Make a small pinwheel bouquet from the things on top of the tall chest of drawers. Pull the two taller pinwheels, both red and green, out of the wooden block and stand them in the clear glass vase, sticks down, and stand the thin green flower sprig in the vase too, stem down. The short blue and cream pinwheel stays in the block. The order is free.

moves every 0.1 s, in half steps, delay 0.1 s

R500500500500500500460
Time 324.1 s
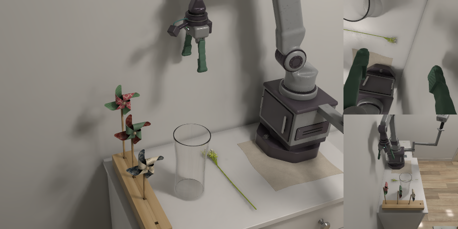C534 R522656544500600500463500593100

R501508498500504500460
R505520497500510500460
R510536495500520500460
R511552494501530498475
R514562493501534498500
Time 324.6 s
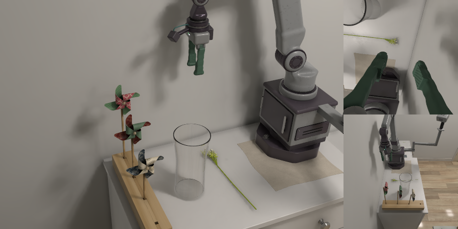C534 R523664543500600501476499597040

R517566493500536500500
R518566492500538500500
R518566492500538500500
R518568492500538500500
R518568492500538500500
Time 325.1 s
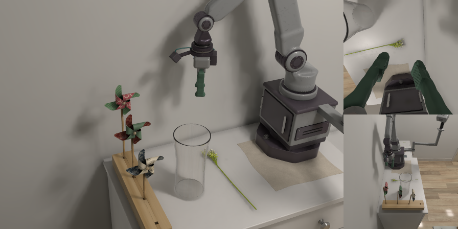C534 R528684540501600501515499599040

R519568493500538500500
R519566493500538500500
R519566493500538500500
R519566493500538500500
R519564493500538500500
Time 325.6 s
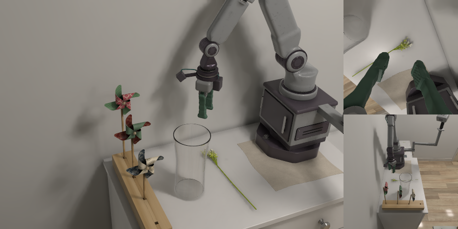C534 R533701539501600501546499589040

R521566494500538500500
R522568493500538500500
R522566493500538500500
R521566494500538500500
R522568496499538502500
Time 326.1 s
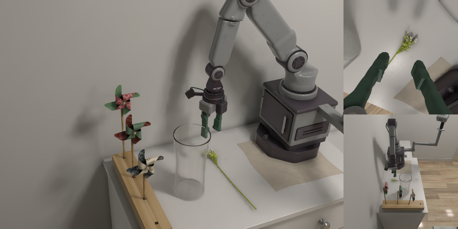C534 R539721537501600500577499564040

R522570496500536503500
R522570496502534501500
R515560495500528500500
R508548497499518502500
R506530500499508502500
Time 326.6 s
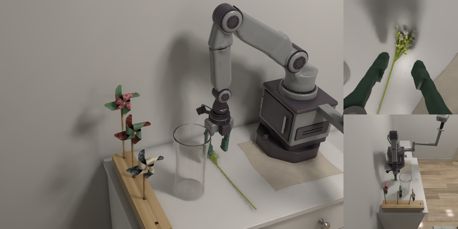C534 R544737536500600500590500543040

hold
hold
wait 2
R500502500
R497506500
R496508499
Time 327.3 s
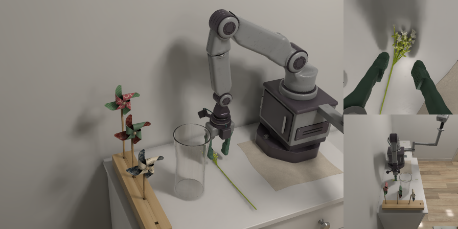C534 R544739536500600500591500542040

R497510497500502500500
R497512497
R497512497
R498510499
R498510499
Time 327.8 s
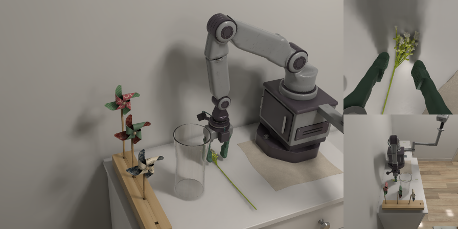C534 R543742535500600500591500542040

R498510499
R498510499500502500500
R498510499
R500510500
R500510500
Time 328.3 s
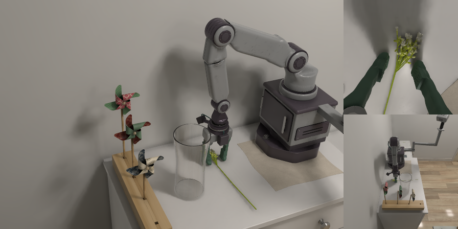C534 R543744535500600500591500541040

R500508500
R500500500
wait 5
R500500500500500500490
R500498500500500500490
R500498500500500500475
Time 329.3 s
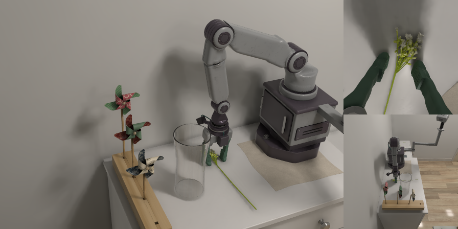C534 R543745535500600500591500541030

hold
hold
hold
hold
hold
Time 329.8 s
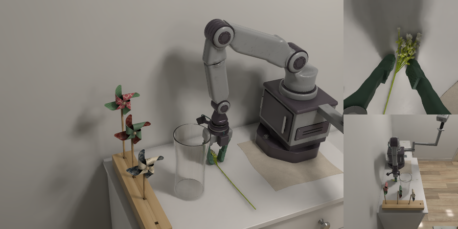C534 R543745535500600500591500541020

hold
R496482499500500500495
R493460496
R489436491500498500500
R485418484500494500500
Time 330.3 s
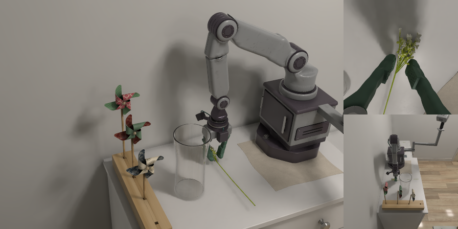C534 R541736534499600500591501541019

R482406484504492501500
R479400484509492502500
R476396487515492507500
R478396486518492510500
R478396486521492513500
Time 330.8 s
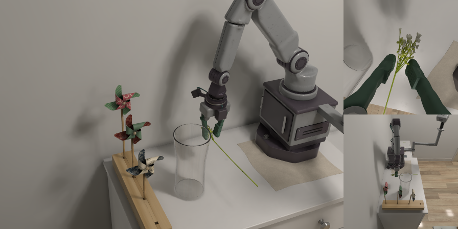C534 R536709530494599509588501548019

R478398486524492515500
R478398486524492518500
R478396486525492519500
R479394484527492521500
R479396484528492522500
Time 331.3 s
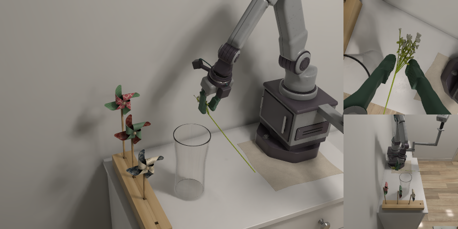C534 R531681526476593529583504555019

R479396484529492525500
R479396484529494525500
R478396483529494525500
R480400483529494525500
R480402483529492525500
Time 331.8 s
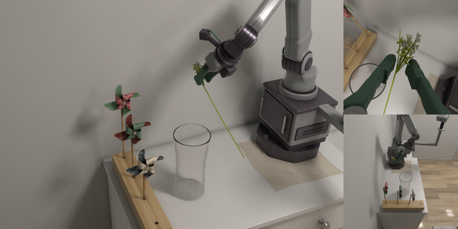C534 R525653522455575549579507561019

R482406481529494525500
R482412481529494525500
R483418480529494525500
R483430480529496525500
R483442480530496523500
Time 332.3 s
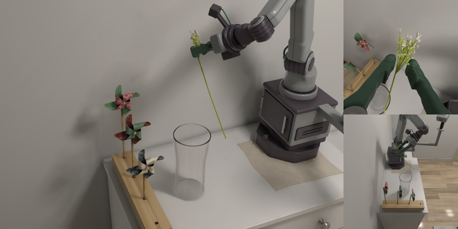C534 R521628517437545563573508567019

R484456478531496522500
R484470478531496522500
R487484478530496521500
R490494481527498518500
R492500485519498514500
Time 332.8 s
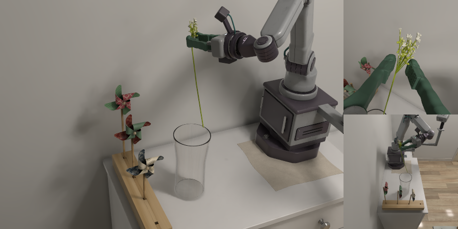C534 R518622512430517569571504571019

R494502492512498508500
R495502496506500502500
R498502499502500501500
R500500500
hold
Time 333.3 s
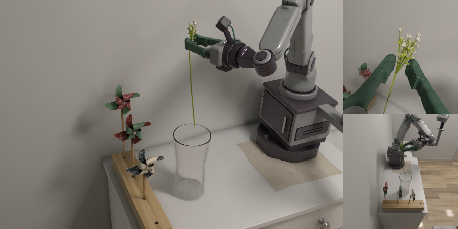C534 R517623511429510570570503571019

R500502500
R500518500
R502540501
R502564501499502502500
R500586500
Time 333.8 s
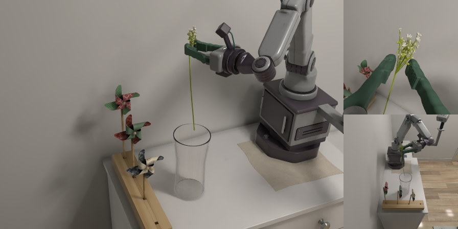C534 R517631511429509570570503571019

R500598500496500502500
R500602500496500502500
R502606501
R502604501497500500500
R500602500496500502500
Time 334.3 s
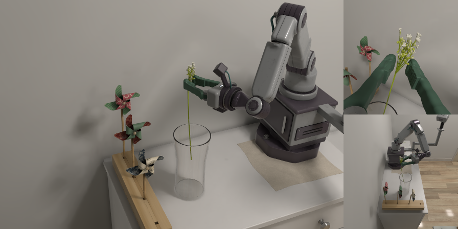C534 R517659511429509570570506571019

R500596500
R500580503
R500564500497500500500
R500542500
R500526500500500500519
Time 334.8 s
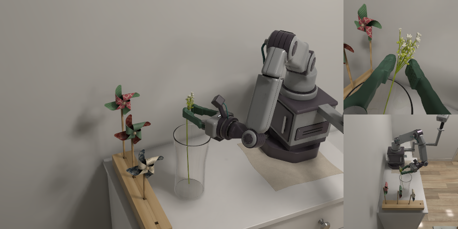C534 R517679511429510570570508571019

R500514500
hold
hold
hold
hold
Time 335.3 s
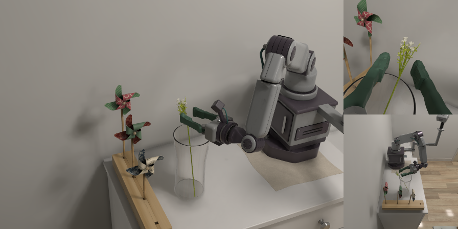C534 R517680511429510570570508571038

hold
hold
hold
hold
hold
R512494489
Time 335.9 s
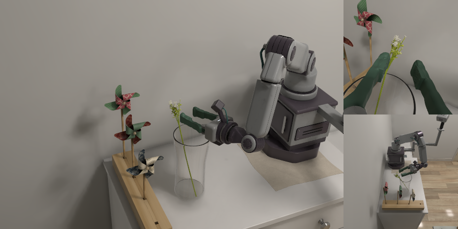C534 R517680511429510570570508571038

R523486477498500499492
R517466475494504495500
R501446480488506492500
R480444499481508486500
R460452516476512482500
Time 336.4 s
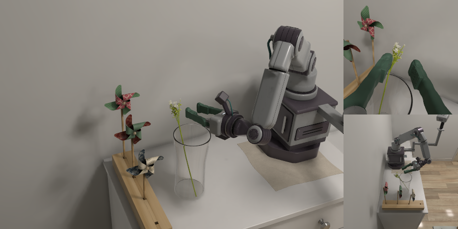C534 R518670506433521571574509567030

R449462525472512481500
R447468531472510481500
R447472536473510482500
R446476541473510482500
R446482543470510482500
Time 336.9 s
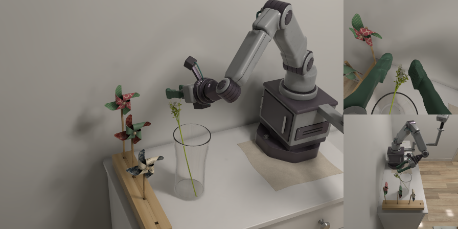C534 R504661515447551568582510556030

R445484545470508482500
R445486548470508482500
R447488549470508482500
R448492548469506484500
R449498543469506487500
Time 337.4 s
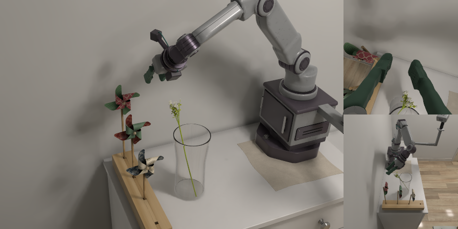C534 R489658528464576553588510546030

R449504538469506487500
R450512530468504485500
R452522519468502485500
R455530509469502487500
R459536499468502488500
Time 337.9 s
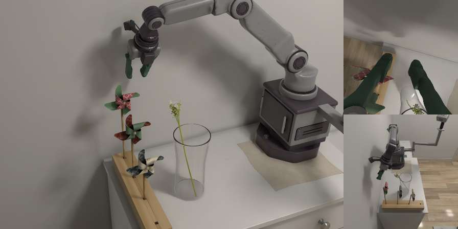C534 R474663535479594526592510539030

R462540488467500490500
R466542481468500491500
R472542478470500492500
R482532479478498494500
R489520485485498495500
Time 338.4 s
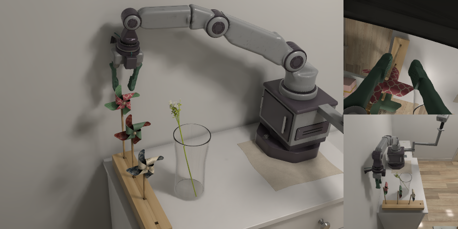C534 R467673529487599501592512537030

R495510490
R498504499497500500500
R500500500
hold
R498500499
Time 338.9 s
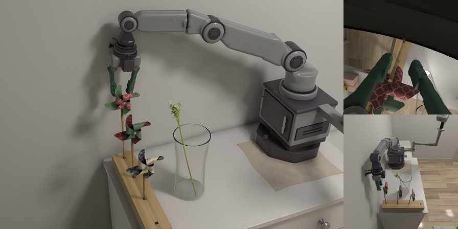C534 R467674529488599498592512537030

R497504492
R496508483502500501500
R497510479
R501508477
R504506480
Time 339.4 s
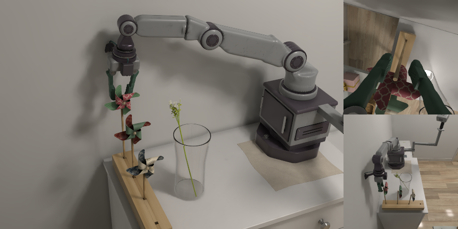C534 R466676524487599499592513537030

R502504489
hold
hold
R500500500501500498477
hold
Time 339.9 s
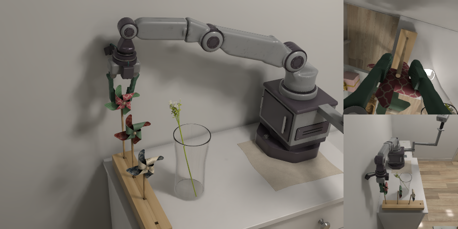C534 R467676523487599500592512537030

hold
R500500500500500500500
hold
hold
hold
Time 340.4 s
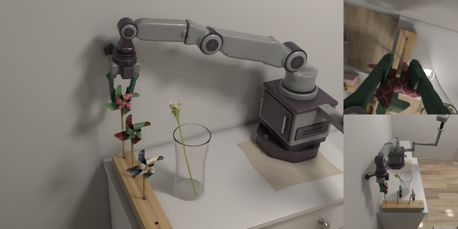C534 R467676523487599500592512537009

hold
hold
hold
R503480500500500503497
R507460501
R513450503498500506500
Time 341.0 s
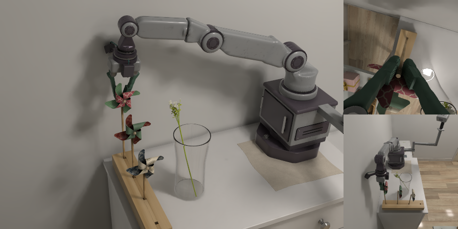C534 R467672523486599500592513537005

R517448504498500509500
R526440504498498509500
R530432499499494507500
R536420495500492506500
R543408490503488505500
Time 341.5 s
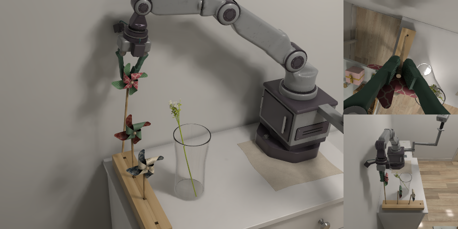C534 R475655523479598498589520540005

R549404490503486505500
R550406488503484505500
R554408486503484508500
R557410486503484508500
R563414486503482508500
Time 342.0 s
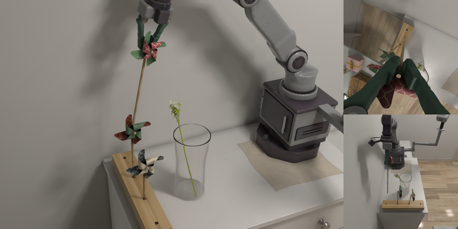C534 R490629520472596497581525553005

R567418487503480508500
R575422483505478507500
R581432477505474504500
R583452466504470501500
R582476455507466495500
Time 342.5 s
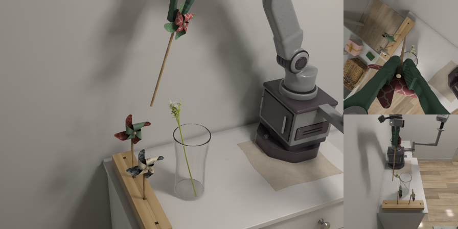C534 R510610515468594494565527571005

R574500448509466489500
R564522447510468485500
R552536458513472482500
R541542472516478482500
R529536485515484486500
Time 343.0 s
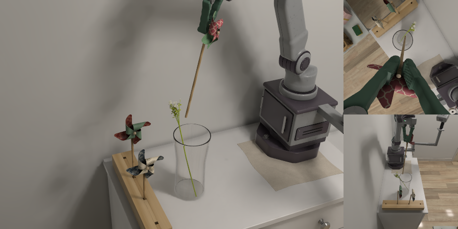C534 R527616503482598498544510589005

R517526493511488491500
R508514497505494494500
hold
hold
R499500502
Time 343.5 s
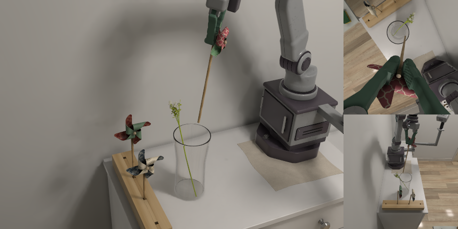C534 R529619502486599502540504592005

hold
R491508495496498502500
R481518489492498503500
R485540487493498505500
R498566490498500506500
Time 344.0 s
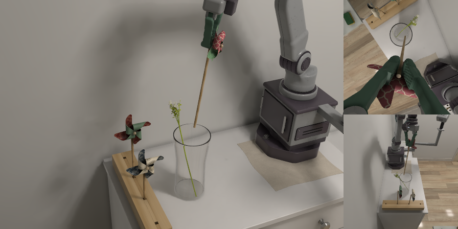C534 R527626500484599498539508592005

R505584494502500507500
R508596497503500508500
R508604497503500508500
R511608496503500508500
R510606498505500510500
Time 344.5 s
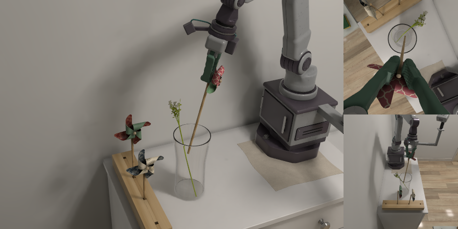C534 R529651499477597501538508592005

R508602497504500511500
R505594497503500508500
R504578498502500504500
R503556500500500503500
R503538500
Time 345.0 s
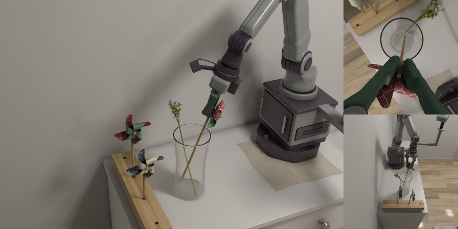C534 R530675498470595503538509592005

R501522498500500500524
R500510500
hold
hold
hold
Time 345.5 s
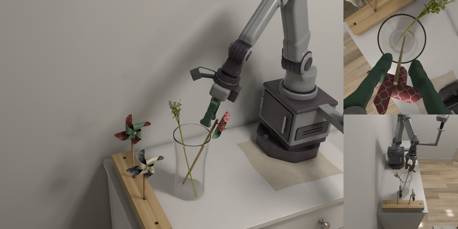C534 R530677498470595503538509592030

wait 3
R489486504500502500500
R475472507498506499500
R451466513498514496500
R429466518497522495500
R414470523495530493500
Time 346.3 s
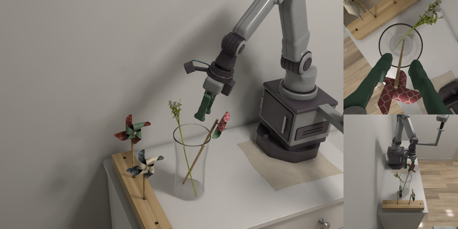C534 R522671500473596504545509589030

R407476528495534493500
R406488529497534492500
R407498531494534492500
R409508532492534493500
R413518530494534495500
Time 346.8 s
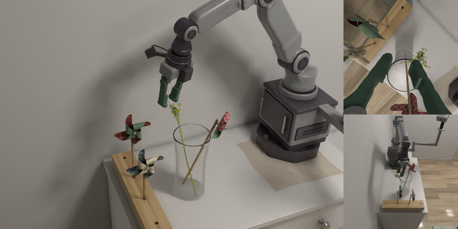C534 R497667508483598507571508570030

R423526521494530495500
R433532513493526496500
R442536503491524498500
R454542489491524498500
R460546479493522499500
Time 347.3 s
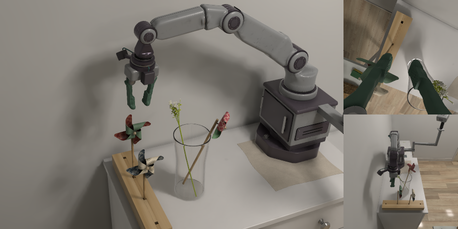C534 R477677511491600503589507546030

R473542476493518502500
R484534478493512502500
R492518485
R495506493
hold
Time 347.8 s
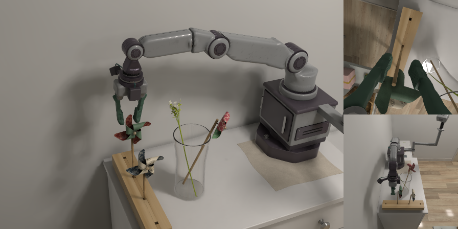C534 R473684506491600500593509537030

R500500500500500500500
R498500499
R502504489
R508512475502500501500
R512514471
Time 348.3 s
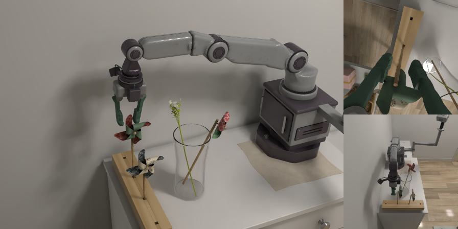C534 R474685505491600500593509537030

R510508474502500501500
R504504483
hold
hold
R502500501500500500477
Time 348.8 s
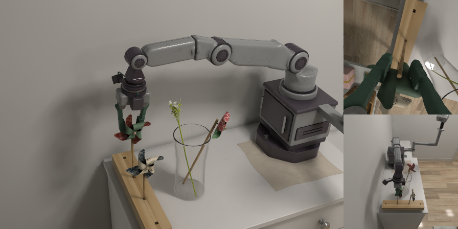C534 R475687500490599501592509537030

hold
hold
hold
R500500500500500500497
hold
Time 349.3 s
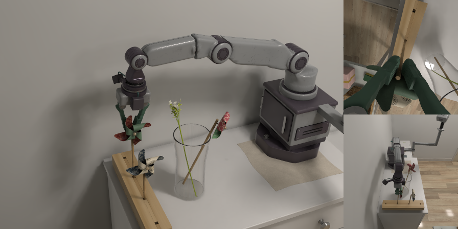C534 R476687500490599501592509537006

hold
R502482501
R506464502499500502500
R510454504498500506500
R513446506496502507500
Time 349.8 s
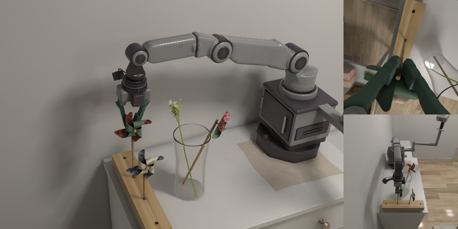C534 R476682500489599500592510537005

R520440507496504507500
R526438507495506506500
R536428502495514503500
R545416497494522500500
R552412495493528499500
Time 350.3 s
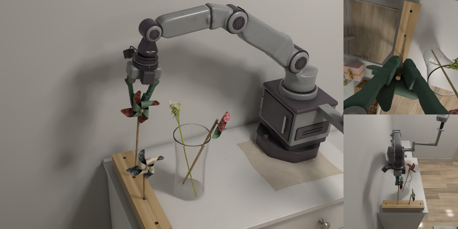C534 R484664502483599497594517528005

R555414495493530496500
R556416493491532495500
R558416492491534495500
R561418494491534495500
R562422496491534495500
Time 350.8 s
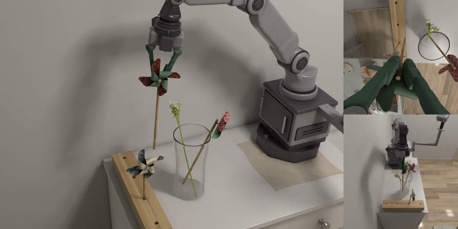C534 R501638500485599493599515494005

R563432494492534493500
R562446493494532492500
R555474495496530489500
R548498494501526487500
R534510495502520489500
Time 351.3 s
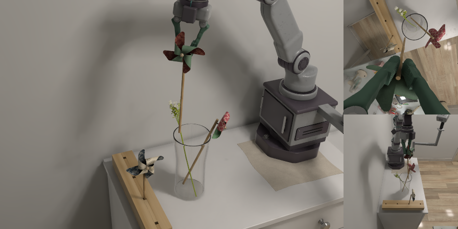C534 R516627499490599492594507467005

R521514494502512491500
R508510497501506496500
R501504498500502497500
hold
R499500502
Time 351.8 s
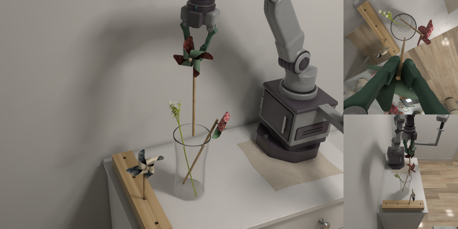C534 R520629498495600494591502460005

hold
hold
R498518499503500503500
R495538496506500502500
R494562495507500504500
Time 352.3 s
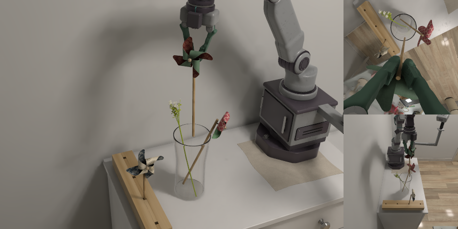C534 R519633498494600496591504460005

R492582493507500504500
R495594496506500502500
R498600499
R502602501
R502602501
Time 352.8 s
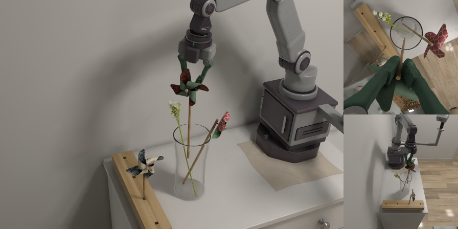C534 R518659497492600500591508460005

R500598503
R500590503
R502574501
R502558501
R502540501
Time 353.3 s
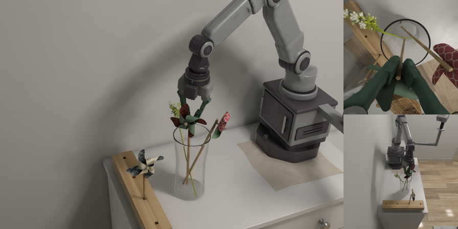C534 R518681498492600500591508460005

R500526500500500500520
R500512500
hold
hold
hold
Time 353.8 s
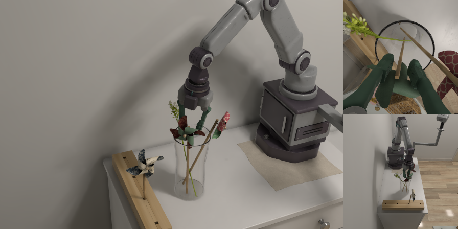C534 R518685498492600500591508460026

hold
hold
R500496500
R500482503
R503462505
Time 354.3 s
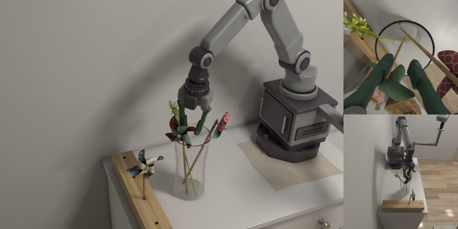C534 R518684498492600500591508460026

R506434508
R509412511
R512402511
R516398509500500500540
R518400507500500500540
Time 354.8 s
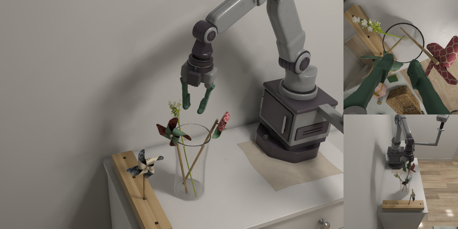C534 R521660501492600500591508460029

R516410506500500500540
R513434506500500500540
R507456504501500498535
R503478503
hold
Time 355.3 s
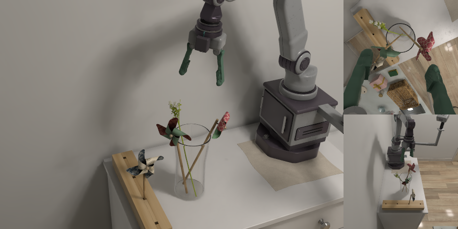C534 R524644502492600500591508460100

hold
hold
hold
hold
hold
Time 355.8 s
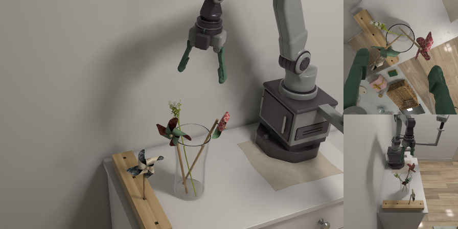C534 R524644502492600500591507460100

hold
hold
hold
hold
hold
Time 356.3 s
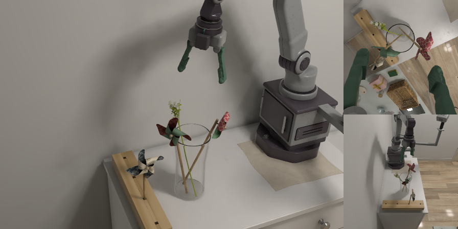C534 R524644502492600500591507460100

done
